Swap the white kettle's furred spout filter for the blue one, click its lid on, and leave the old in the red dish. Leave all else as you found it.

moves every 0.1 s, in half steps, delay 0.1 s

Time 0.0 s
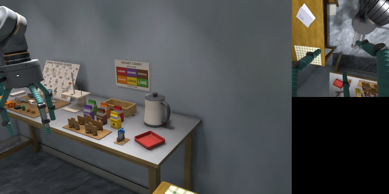C520 R417579415513599492404510474128e362537397

hold
B503500500
B511501500
B521502500
B532502500
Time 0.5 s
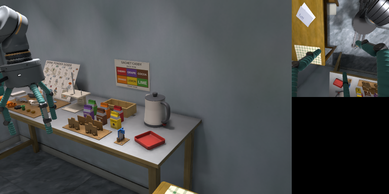C520 R418579417513599492404511475128e363537398

B542503500
B550504500
B557504500
B562505500
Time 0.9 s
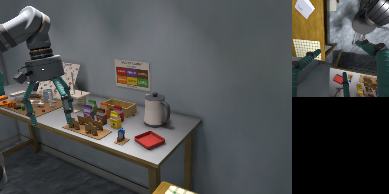C520 R429579433513599492404510474128e373537412

B565505500
B567505500
B567505499
B565505499
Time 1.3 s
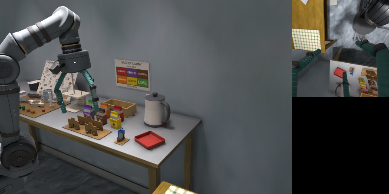C520 R443579453513599492404510474128e388537436

B562505500
B557505500
B550504500
B542503500
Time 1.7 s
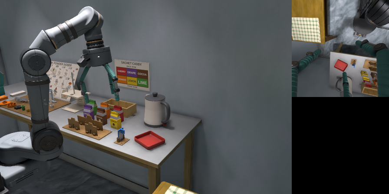C520 R460579479513599492404510475128e403537458

B533502500
B523502500
B512501500
hold
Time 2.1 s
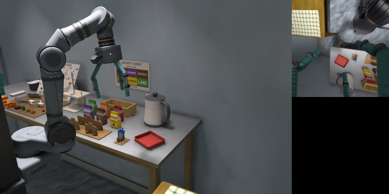C520 R467579489512599492404510475128e412537471

hold
hold
hold
hold
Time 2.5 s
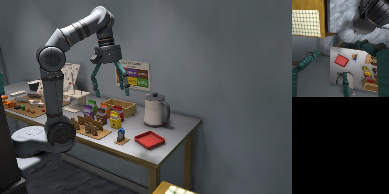C520 R467579489513599492404510475128e412537471

hold
hold
hold
R500496500
R500486500e500486500
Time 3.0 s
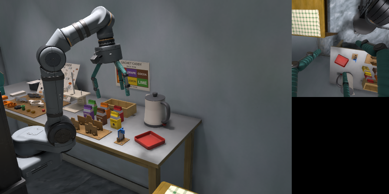C520 R467579489513599492404510475128e412537471

R500476500e499472498
R500466500e499462498
R500458500e500460500
R500450500e504458505
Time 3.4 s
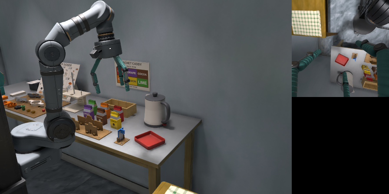C520 R467574489513599492404510475128e412532471

R500446500e506458505
R500452500e504458502
R500460500e500458500
R500460500e500458500
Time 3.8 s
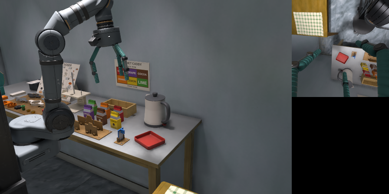C520 R467562489513599492404510475128e413523472

R500456500e500458500
R500456500e501458502
R500460500e500458500
R500458500e500458500
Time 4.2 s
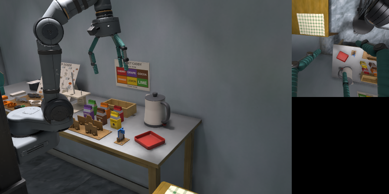C520 R467553489513599492404510475128e413514472

R500460500e499458498
R500458500e500458500
R500460500e500458500
R502458499e500458500
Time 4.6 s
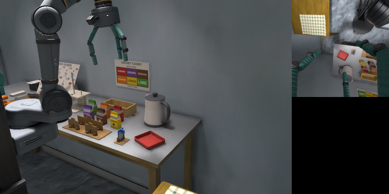C520 R467545489513599492404510475128e413504472

R500458500e500458500
R500458500e500458500
R500460500e499458498
R500460500e500458500
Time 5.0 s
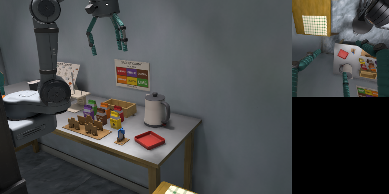C520 R467535489513599492404510475128e413495472

R500460500e500458500
R500458500e500458500
R500458500e500458500
R500460500e500458500
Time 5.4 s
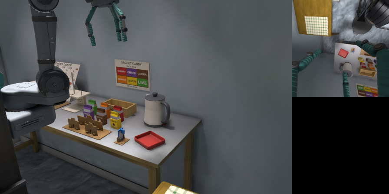C520 R467526489513599492404510475128e413486472

R500466500e495458496
R500476500e494464495
R500488500e496480498
hold
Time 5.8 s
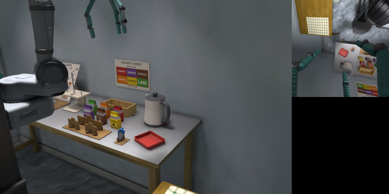C520 R467520489513599492404510475128e412478471

hold
R514526519506508498460
R529556538513516498460
R538576551518520497460
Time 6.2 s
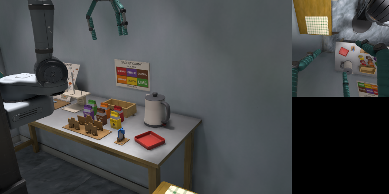C520 R468522490513599493403511477128e412477471

R542582556521524494460
R542584559521524494460
R542582559522524493460
R544584559521524492460
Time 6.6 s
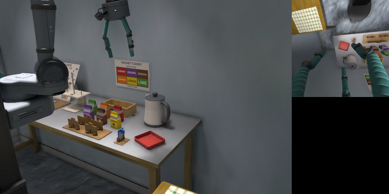C520 R477540502514599503401515495099e414477473

R544584559521524492460
R544584559522524493500
R543582558522524493500
R543584558522524493500
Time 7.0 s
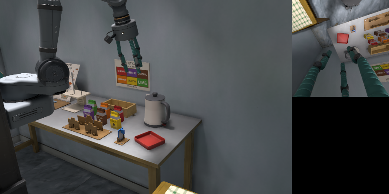C520 R486558515520597515403518515063e419478476

R543584558521524494500e547512522
R545584556521524494500
R545584556521524492500
R544582559521524492500
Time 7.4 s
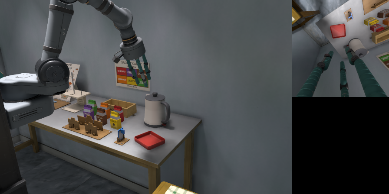C520 R497579528527593526409517537050e430480483

R543582560522524493500
R544582559521524494500
R545582554521524494500
R546582555521524494500
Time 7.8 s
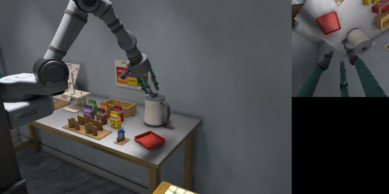C520 R505595540535588532416514553050e443488492

R544582555520524493500
R542580559521524492500
R541582562522524493500
R539578556521522494500
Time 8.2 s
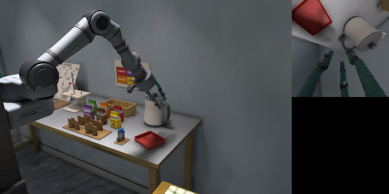C520 R515615553546581537430507571050e450509498

R536568548518518494500
R528550537515514496500
R518532524510510497500
R508514511
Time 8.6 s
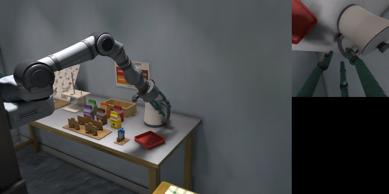C520 R522628561552576539439501579050e452530503

hold
R501498502
hold
hold
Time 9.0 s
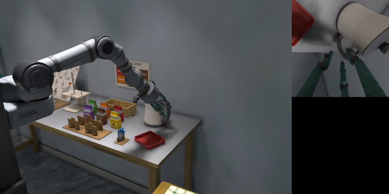C520 R523630563554574540441500580050e452533504

hold
hold
R512516509502500499500
R524530519
R530538523
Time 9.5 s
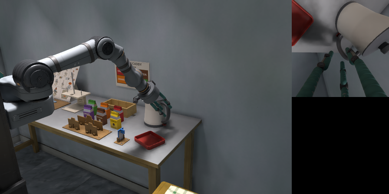C520 R523630563554574540440500580050e453535504

R527536522
R523534518
R521526514
R513516508
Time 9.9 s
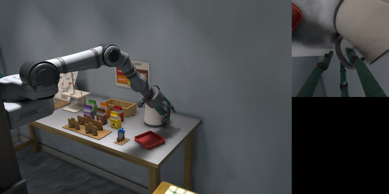C520 R529639568554574540440500580050e458543509

hold
hold
hold
hold
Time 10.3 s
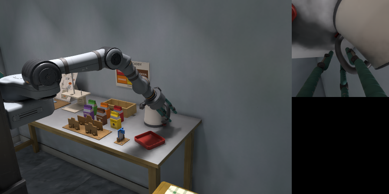C520 R531641569554574540440500580050e459545510

hold
R500500500500502500460
R500500500500502500460
R500500500500500500460
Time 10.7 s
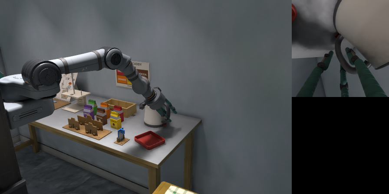C520 R531641569554574540441500581050e459545510

R500500500500500500460
R500500500500500500463
hold
hold
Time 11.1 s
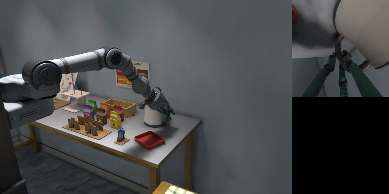C520 R531641569554574540441499581023e459545510

hold
hold
hold
R496500498499504498500
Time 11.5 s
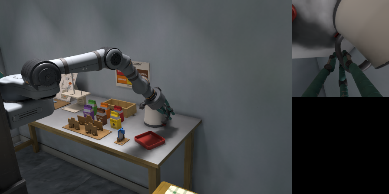C520 R531641569554574541441499581023e459546510

R487500492497510500500
R476502485497518500500
R466502478497526500500
R459502476497532500500
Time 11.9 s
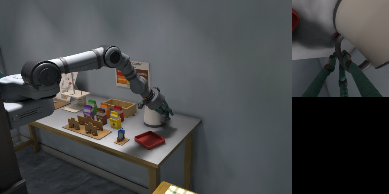C520 R528641567556574537446499584022e457543511

R453502478497532500500
R452502479498532501500
R451502482498532501500
R454502489498528501500
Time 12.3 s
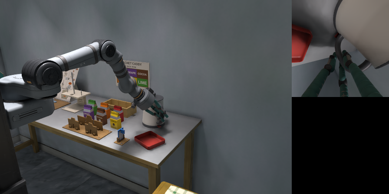C520 R520641562564574523468499595022e451538518

R464502492498520501500
R475502496498512501500
hold
hold
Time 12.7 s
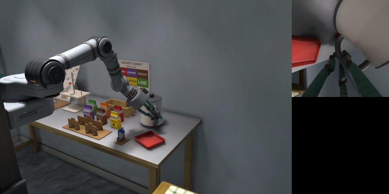C520 R513641559567574513483499599022e446535524

hold
R495502504498498501531
hold
hold
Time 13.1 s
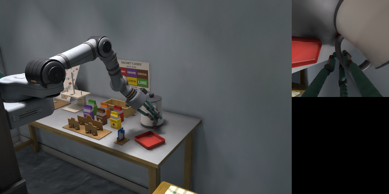C520 R512641559566574512484499599026e446535524

hold
hold
hold
hold
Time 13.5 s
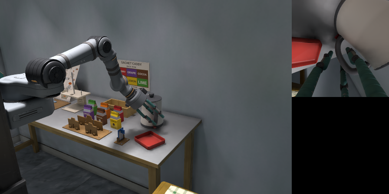C520 R512641560566574512483499599054e446535525

hold
R490488497
R470466493
R454448492e465450486
R448444491
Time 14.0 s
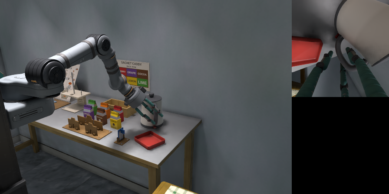C520 R509638559566574512483499599054e444532524

R455450494497500500500
R470462497494498499500
R484472502489490498500
R491478504481482494500
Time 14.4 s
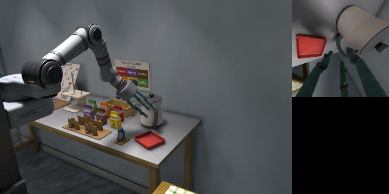C520 R500627558567574512482500598054e437521522

R496480505476476491500
R500482507476472491500
R502482506476472491500
R500482507476472491500
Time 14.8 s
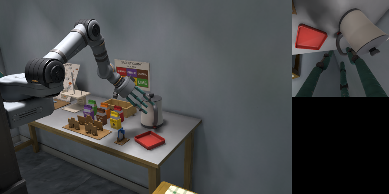C520 R499622559568572512466517593054e436517523

R500482507474474489500
R502482509476474488500e495492504
R502482509476472491500e493496498
R502482506476472491500
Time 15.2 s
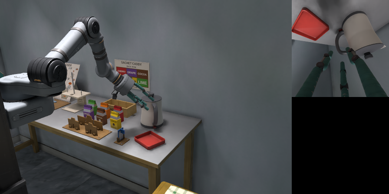C520 R499618561571569513450536579054e435515525

R503480508476474491500
R502484509476474491500
R500484510476472491500
R500482507477472490500
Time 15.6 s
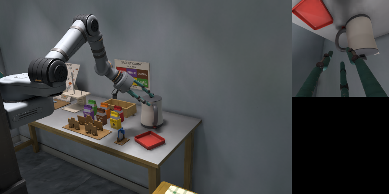C520 R499614562573567516439553559054e434512525

R502480506477474490500
R502484509476474491500
R501484512476472491500
R501484512476472491500
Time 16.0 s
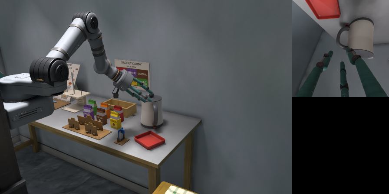C520 R500610564574564519434566535054e434510525

R502484509476474491500
R501484512476474491500
R502486513476474491500
R501486514476472491500
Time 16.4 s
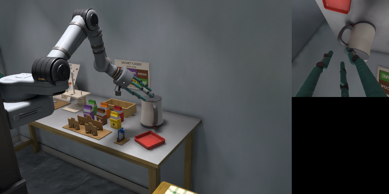C520 R500607566574563523434575508054e434507525

R502486513477472490500
R501488514477474490500
R502490516476474491500
R502490519476472491500
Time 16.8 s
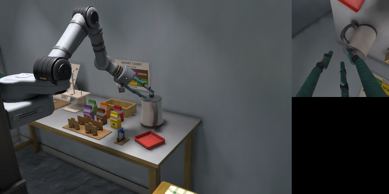C520 R500604569574562527441578481054e435505526

R503490518476472491500
R502492516476472491500
R502494519476474491500
R502494519476474491500
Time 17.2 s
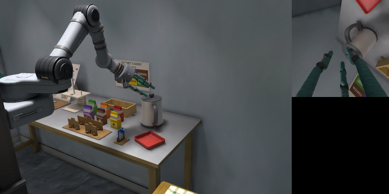C520 R501602573572562530451577458054e436503526

R503494520477472490500
R503496518477472490500
R502498519476472491500
R500498520476472491500
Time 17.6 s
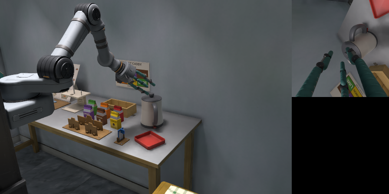C520 R501601577570563533468570436054e437501528

R501498522476474491500e501498502
R502500519476474491500
R503502518478472491500
R503502520478472491500
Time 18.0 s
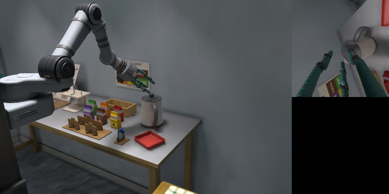C520 R501601582567565536489556418054e438501529

R502502519476472491500
R500502520476474491500
R501502514482480493500
hold
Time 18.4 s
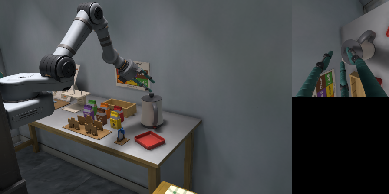C520 R502601585564567538509543410054e439501531

R500500500499498498500
hold
hold
hold
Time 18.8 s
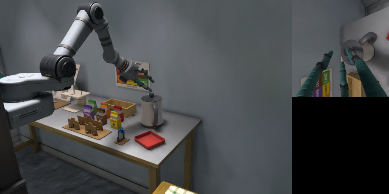C520 R502601587564567538516537408054e439501532

hold
hold
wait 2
R511516502
R521532504
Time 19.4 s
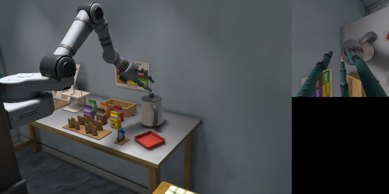C520 R502602587564567538515537408054e439501532

R522536506
R516532505
R511530504
R508526504
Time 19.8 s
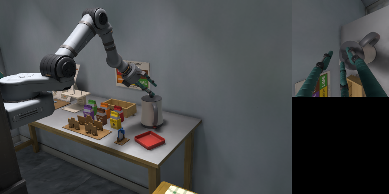C520 R506609588564567538515537408054e443507535

R504516502
hold
hold
R498500501498500501500
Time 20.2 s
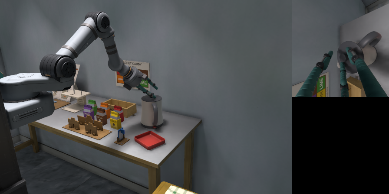C520 R507612588564567538515537408054e445510536

R500500500
hold
hold
hold
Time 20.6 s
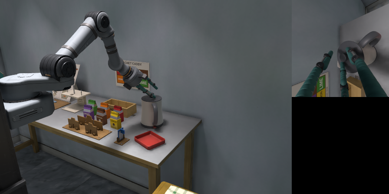C520 R507612588563568537515537408054e445510536

hold
R499500498
hold
hold
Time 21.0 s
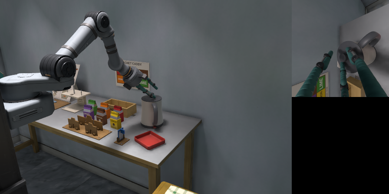C520 R507612588563568537515537408054e445510536

hold
R501500502500500500478
hold
R500500500
hold
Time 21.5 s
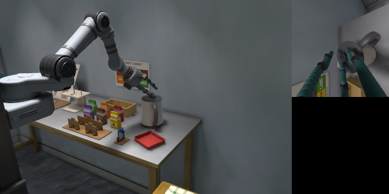C520 R507612588563568537515537408047e445510536

hold
hold
hold
R502500499500500500495
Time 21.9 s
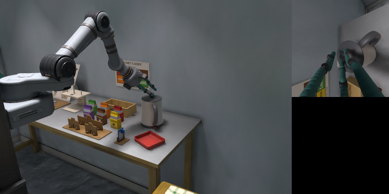C520 R507612588563568538515537408035e445510536

R500490497
R500472497
R489462488500496500500
R468470477500488500500
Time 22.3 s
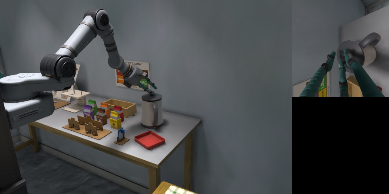C520 R507608588563568538516537408034e444508535

R448482461502480499500
R432492449500474500500
R421498442501470502500
R417502440501466502500
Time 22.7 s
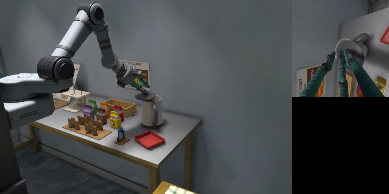C520 R495605579557567547530536412034e440501525

R422518443500466503500
R432542453498466501500
R453570470498466501500
R473592488500466503500e557580492
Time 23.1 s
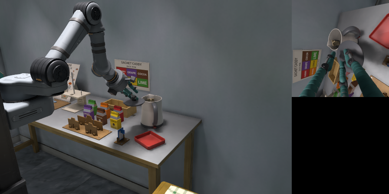C520 R480611567544567559550536421035e440501515

R489602498501466502500e568596497
R494602499501466502500
R497600502501466502500
R497596502498468501500
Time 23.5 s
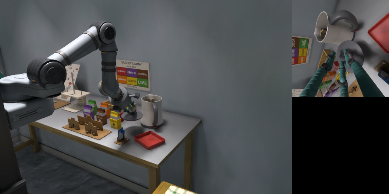C520 R477629566530567568565537434035e453520515

R497586500498474501500
R499566498500480500500
R499546498500486500500
R497532500
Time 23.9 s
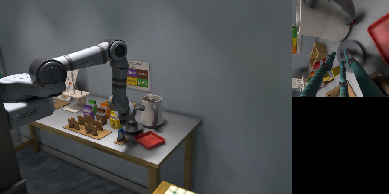C520 R477648567515567573577538449034e464538512

R498520501
hold
R502502499
hold
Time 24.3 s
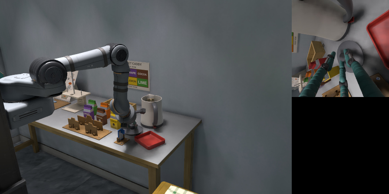C520 R476652567514567573578537450034e465542512

hold
R500500500500500500519
hold
hold
hold
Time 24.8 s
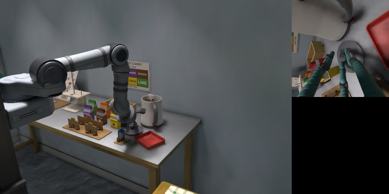C520 R476652567514567573578537450046e465542512

hold
hold
R501484502
R502452503498502501500
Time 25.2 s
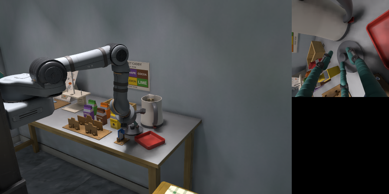C520 R476652567514567573578537450054e465542512

R508428507496506508500
R514422512492514519500
R519422518489518526500
R520422523488520527500
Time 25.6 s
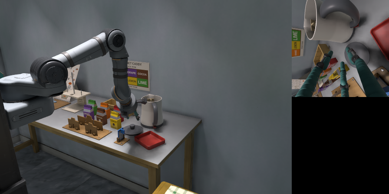C520 R479636569513571569571542443054e463527512

R521422522488520527500
R522422523488522527500
R528426524489520526500
R532436529488518524500
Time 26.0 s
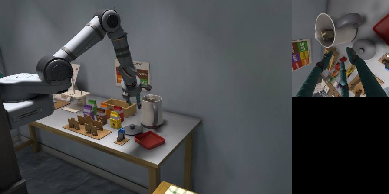C520 R483622573508578562555548431054e458508513

R535448534490518523500
R542462543490520523500
R549474548490520523500
R554486552490518523500
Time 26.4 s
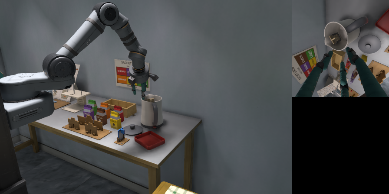C520 R491609581501584554533550420054e457502519

R556498551488520524500
R546504541490518520500
R533502530494514512500
R518498517498508504500
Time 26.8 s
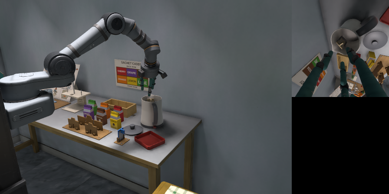C520 R501609591493588547515547413054e462511529

hold
hold
R501500502
hold
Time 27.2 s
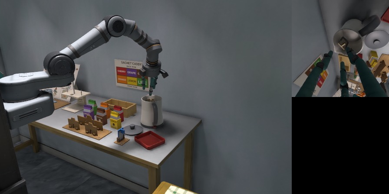C520 R502609592493588546513547413054e463514531

hold
hold
R504512495500500500467
R508524491
R510530490
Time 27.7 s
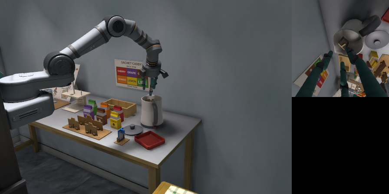C520 R503609592493588546513547413054e463515531

R507530490
R506530491
R505532494
R506530498500502500500
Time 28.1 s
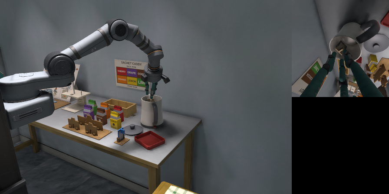C520 R504616589493588546513547413025e466519530

R503530500
R501528502
R500528503
R499526506
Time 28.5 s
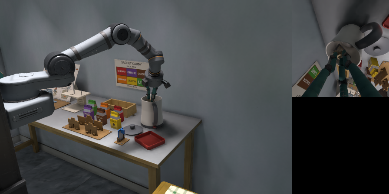C520 R505623589493588547512547413021e468523531

R499524506
R501514504
R498506501
R500500500
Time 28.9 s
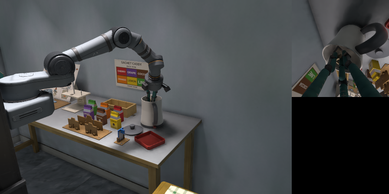C520 R505628590493588547512547413021e469527532

hold
R500500500500500500479
R500500500
hold
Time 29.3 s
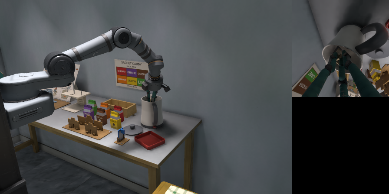C520 R505628590493588547512547413020e469527532

hold
hold
hold
hold
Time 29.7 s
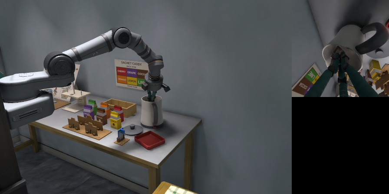C520 R505628590493588547512547413008e469527532

hold
hold
hold
hold
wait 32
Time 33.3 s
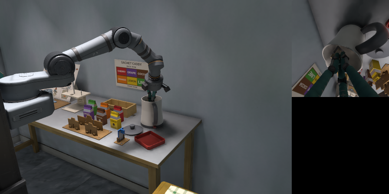C520 R505628590493588547512547413007e469527532

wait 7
R502496499
R502478499
R502454499
R499440498
R499434498
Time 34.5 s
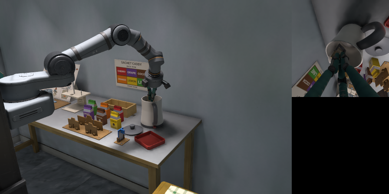C520 R505623590493588547512547413007e468524531

R499420498
R498412491
R495434456504502502500
R490466420511506502500
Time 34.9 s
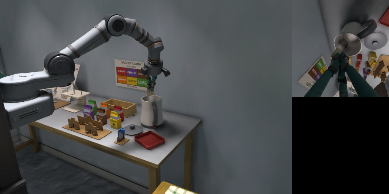C520 R505606589494588546512547413007e464513529

R491486394516510501500
R489496388514510502500
R487502390514510502500
R488506394514508502500
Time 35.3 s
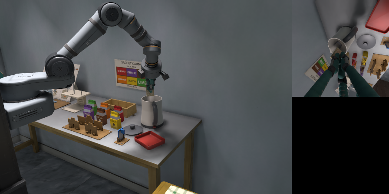C520 R503601567498583556506556417007e462502512

R489522398514508502500
R491544404514510502500
R493568420514510502500
R493586438513510500500
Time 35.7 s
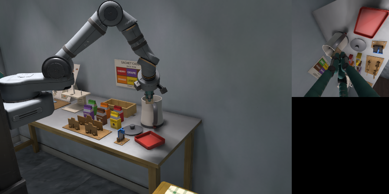C520 R501606548502577564500564423007e465501495

R494596449513510500500
R497598452513510500500
R496590455512510499500
R497580460510510497500
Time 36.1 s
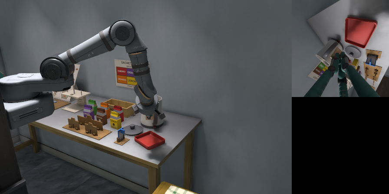C520 R500628535506568573493573432007e477517483

R498560471509508498500
R498540481
R500520490500502500500
R498506497
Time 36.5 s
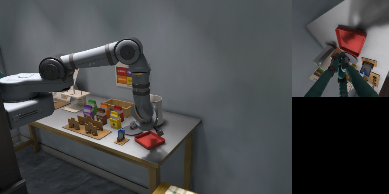C520 R499640529510564576491577436007e482533474

hold
hold
hold
hold
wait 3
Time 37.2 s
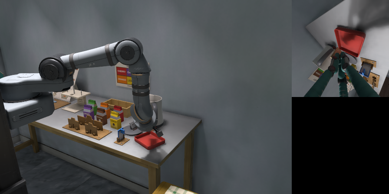C520 R499640529510564576491576436007e482533474

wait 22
R501522502
R500542503
R500546503
R500536500500502500500
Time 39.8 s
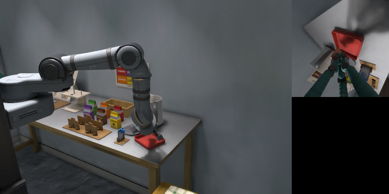C520 R499644529510564576491577436007e483538474

R500526500
R500520500
R500512500
hold
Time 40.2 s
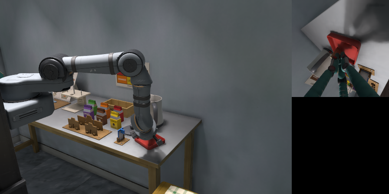C520 R499650529511564576491577437007e484544474

hold
hold
hold
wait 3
R500500500500500500514
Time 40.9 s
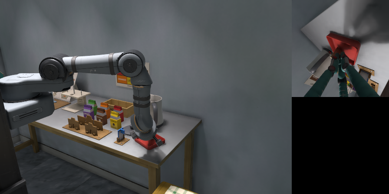C520 R499651529511564576490577437007e484544474

hold
hold
hold
hold
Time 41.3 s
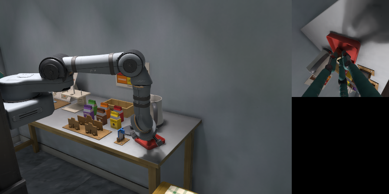C520 R499651529511564576490577437021e484544474

hold
R499498498
R498480491
R496460485
R490456487497490500500
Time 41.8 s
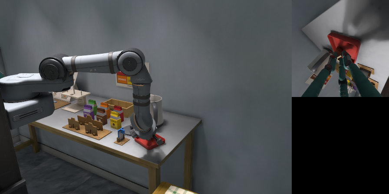C520 R499649529511564576491577436021e484543473

R484464495495478496500
R481472502492468496500
R481474504492466496500
R478474504490464497500
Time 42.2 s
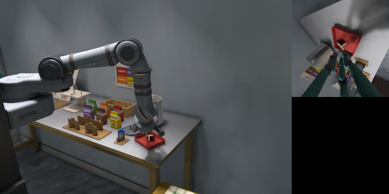C520 R496641527502567574501574433021e482533473

R474474502490464497500
R472478503489464496500
R471480504491464494500
R469484506492464496500
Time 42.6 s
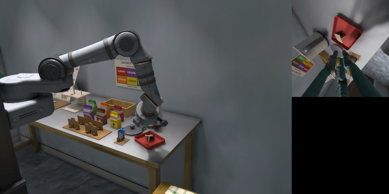C520 R491636527485572567521569431021e481526478

R468486504490464497500
R465488504490464497500
R465492504489466496500
R465496504489466496500
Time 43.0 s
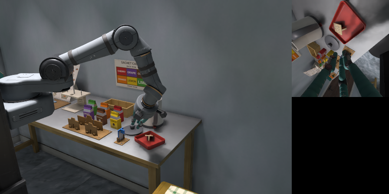C520 R483632528470578555544562435021e479522485

R465498504490464497500
R465498504492464496500
R465498504492464496500
R465498504490466497500
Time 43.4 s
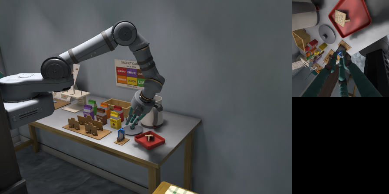C520 R475632528460582540562557445021e477519493

R470498503490472497500
R481500502493482498500
hold
hold
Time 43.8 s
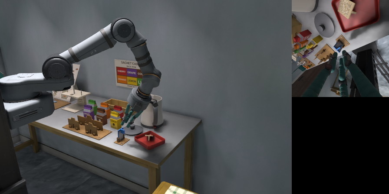C520 R470632529456585528572552454021e475517501

hold
hold
hold
hold
R502524509
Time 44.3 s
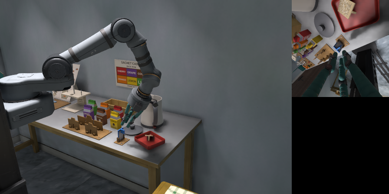C520 R470632529456585528572552454021e475517501

R504546515502502499500
R502550519
R498540514500502500500
R493530510
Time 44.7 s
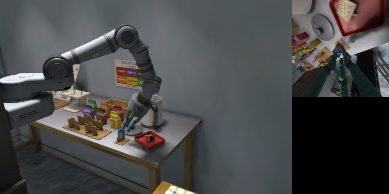C520 R471640532456585529571553454021e477523503

R490526510
R487526510
R489524508
R494514505
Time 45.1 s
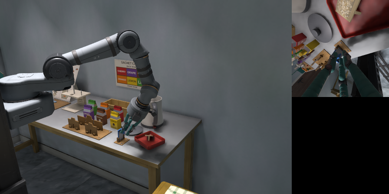C520 R469645534456585529571553453021e478528506

hold
hold
R499500498500500500479
R500500500
hold
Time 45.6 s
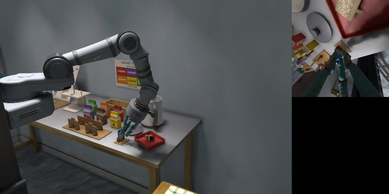C520 R468647534456585529571553453020e479529506

hold
hold
hold
hold
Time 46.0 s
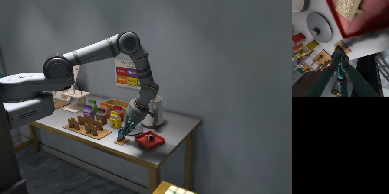C520 R468647534456585529571553453008e479529506

hold
R502496499
R502478499
R503458498
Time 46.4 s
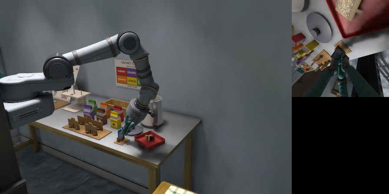C520 R468647534456585529571553453007e479529506

R506444505500504500500
R513438518500510500500
R523434538498518501500
R531430552498526501500
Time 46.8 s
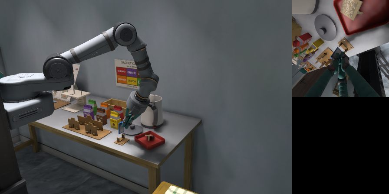C520 R470636536458586531570552451007e475519506

R537428560500530500500
R538426561500532500500
R540424560500532500500
R540426560500532500500
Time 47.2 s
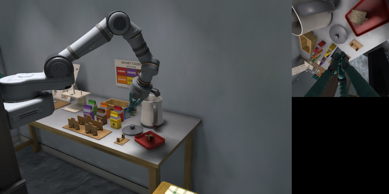C520 R476622546465586536560551438007e468509508

R544432565499532498500
R546440571497532500500
R549456578498532501500
R554472582500532500500
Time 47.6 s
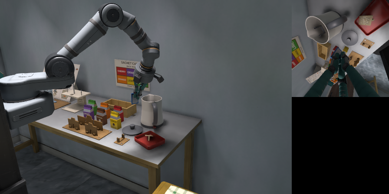C520 R485607559475587542544549425007e462502513

R559488586500532497500
R558498587499532496500
R553506580500530497500
R546514568500526497500
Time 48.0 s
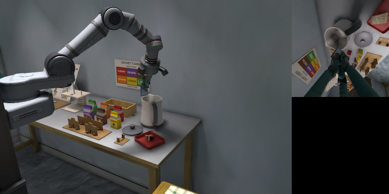C520 R497602577485588546525548416007e462507522

R531530544500516497500
R518544524
R509542508
R504534502
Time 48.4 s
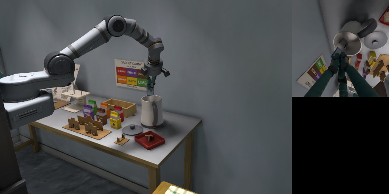C520 R505608590493588547513547413007e464515530

R499518498
R499506498
hold
hold
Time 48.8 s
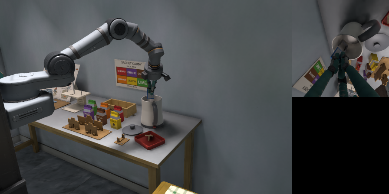C520 R505612590493588547513547413007e465517530

hold
R498510501
R498518501500502500500
R500522503
R500520500
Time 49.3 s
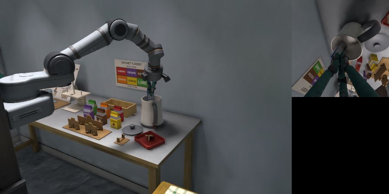C520 R505614590493588547512547413007e466518531

R500518500
R500516500
R500510500
hold
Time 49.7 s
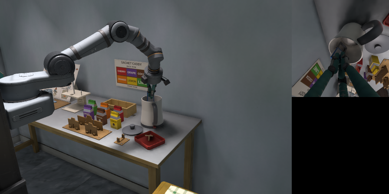C520 R505618590494588547512547413007e466520531

hold
hold
R502516499
R502534499
R502538499
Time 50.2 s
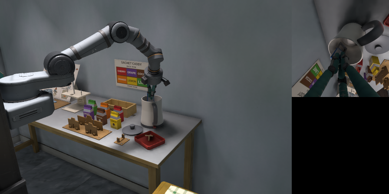C520 R505620590494588547512548413007e467521531

R502532499
R499526498
R499520498
R500512497
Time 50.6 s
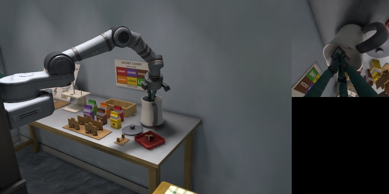C520 R505626591493588547512548413007e469526532

hold
hold
R500504497498500501514
hold
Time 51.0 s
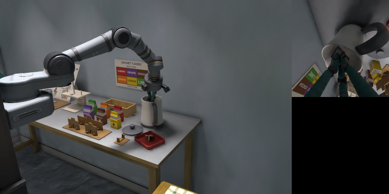C520 R505628591494588547512548413007e469527532

hold
hold
hold
hold
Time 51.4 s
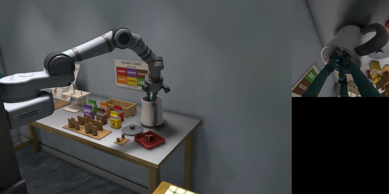C520 R505629590493588547512547413021e469527532

R500496500
R502474496
R501450492
R501432484
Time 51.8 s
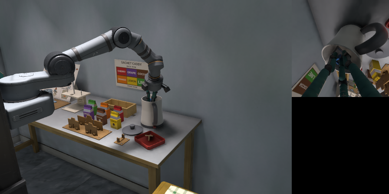C520 R505627590493588547512547413021e468525532

R498428481502498499500
R484436472504494495500
R465452464506490488500
R448472457510484480500
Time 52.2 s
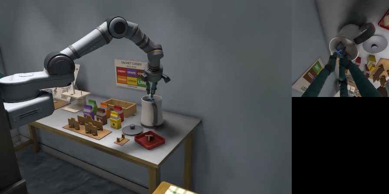C520 R504612586495588548514548414021e465513527

R438492451511478474500
R438514451511476474500e479466446
R444528452509476476500e490492440
R451542454509476476500e496518445
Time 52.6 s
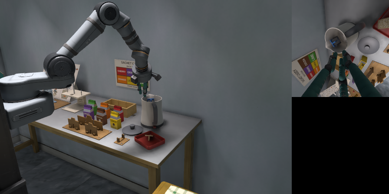C520 R492609577503584555534551421021e458501517

R454554462511476474500e500534460
R460564473511476474500e505556474
R467572480512476473500e508568481
R472574479514476472500e516580488
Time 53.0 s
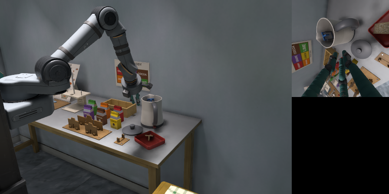C520 R483620568509578562556547432021e457507508

R473574478514478472500
R478562481511480474500
R483546488508484481500
R488526494504492489500
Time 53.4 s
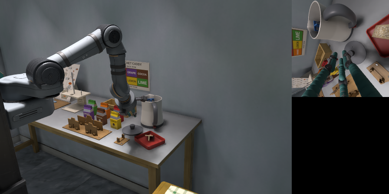C520 R477635563514570570574539446021e460524506

R494512499502496496500
R498502501
hold
R500500500
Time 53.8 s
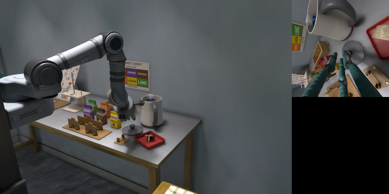C520 R476639562514568572579537450021e461529506

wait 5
R500500503
hold
hold
hold
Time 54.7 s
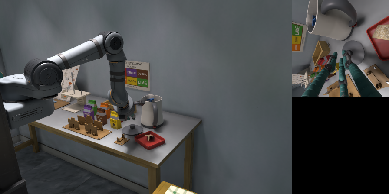C520 R476639563514568572578537450021e461529506

R501508502500500500533
R502518506
R502522509
R502522509
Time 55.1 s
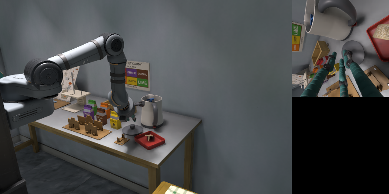C520 R476641564514568572579537450031e461531507

R503522508
R503522508
R502524509
R503526510
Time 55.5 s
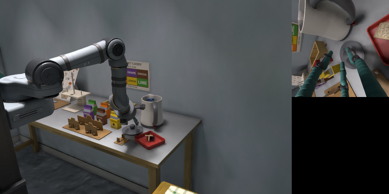C520 R476645565514568572579537450054e462536509

R503528510
R502526509
R501516504
hold
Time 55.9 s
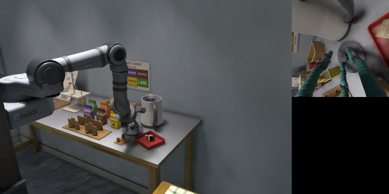C520 R476652567514568572578537450054e463541511

R500500500500502500500
hold
hold
R500502500500500500478
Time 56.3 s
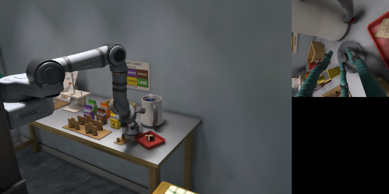C520 R477652568515568572578537450054e463542511

hold
hold
hold
hold
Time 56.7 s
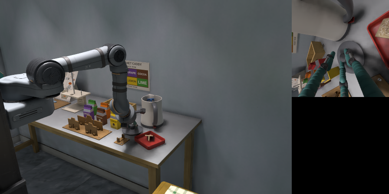C520 R477652568515568572578537450035e463542511

R500498500500500500495
hold
hold
R500496500
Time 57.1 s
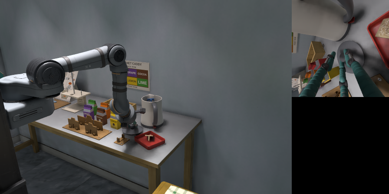C520 R477652568515568572578537450034e463542511

R500472500
R500442500
R499414498500504500500
R499398498501508502500
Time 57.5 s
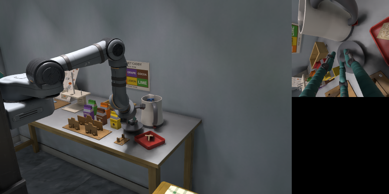C520 R477643567515568572578537449034e461536511

R500392500501512502500
R501390502500512500500
R505390504500512500500
R512394509500512500500
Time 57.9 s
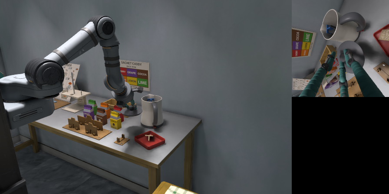C520 R477620567521568570573537442034e453514507

R534408522500512500500
R557426540500512500500
R578452557500514500500
R588476564502514499500
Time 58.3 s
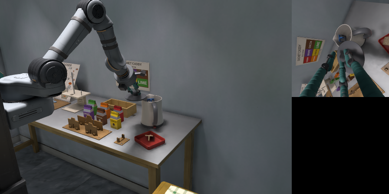C520 R486602573527568568568537436034e446499503

R586490561502514499500
R578494554502512499500
R558496541502510499500
R539498526500508497500
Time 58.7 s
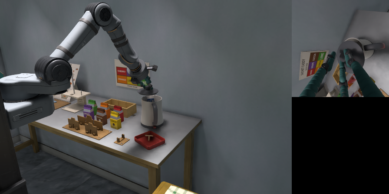C520 R503600586532568566562537431034e451502511

R520498513
hold
hold
hold
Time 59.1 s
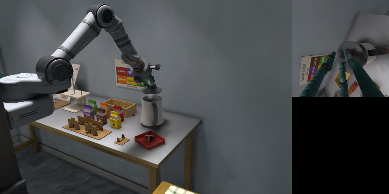C520 R506599588535568565560537429034e452504514

hold
hold
R501522502
R502544506
R503548508
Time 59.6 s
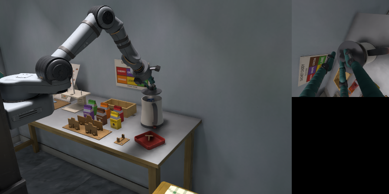C520 R506603589535568565560537429034e453505515

R504538505
R501528502
R500520500
R500516500
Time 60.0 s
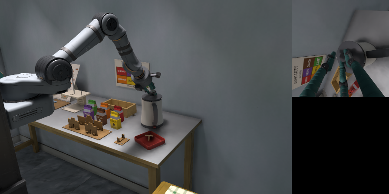C520 R507611590535568565560537429034e456511518

R500516500
R500522500
R503526500
R504530502
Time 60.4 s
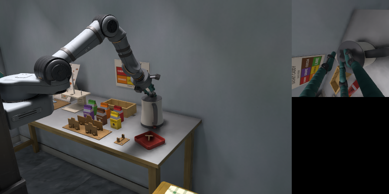C520 R507613590535567565561537430034e457514518

R503536500
hold
hold
R503524500
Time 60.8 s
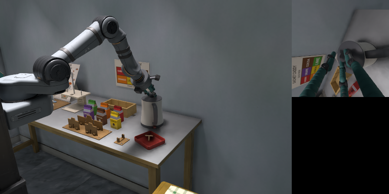C520 R506613590536566566561537430034e457515519

R503514500
R502506499
R500498500
hold
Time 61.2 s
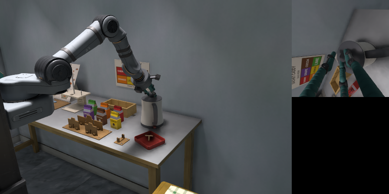C520 R506613590535567565561537429034e457514518

R500496500
hold
hold
R500496500501500502520
hold
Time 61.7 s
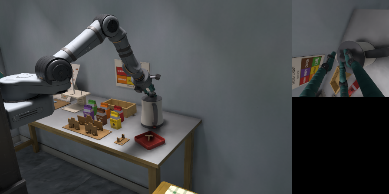C520 R506613590535568565560537429034e456513518

hold
hold
hold
hold
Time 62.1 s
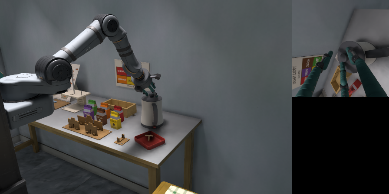C520 R507612590535568565560537429054e457513518

R497484492
R491452482
R484424469
R478414461
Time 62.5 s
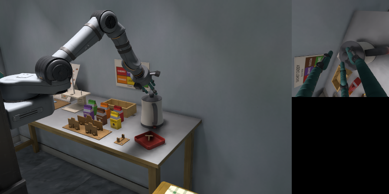C520 R505606587535568565560537429054e455509516

R478418461
R480434467
R488458477
R496482491
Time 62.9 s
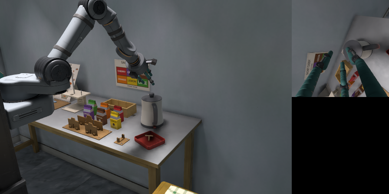C520 R501589579535567565560537429054e447495506

hold
hold
R500500500
hold
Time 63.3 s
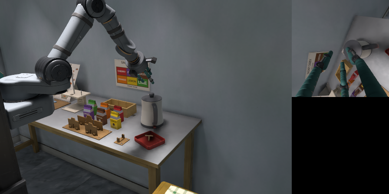C520 R501588579534568565560537429054e446494505

hold
hold
hold
hold
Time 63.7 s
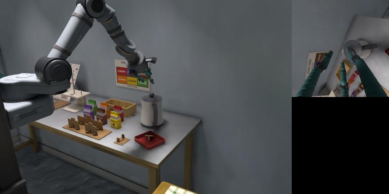C520 R501588579534568565560537429054e446494505

hold
hold
hold
hold
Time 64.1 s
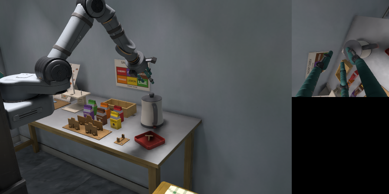C520 R501588579534568565560537429054e446494505

done
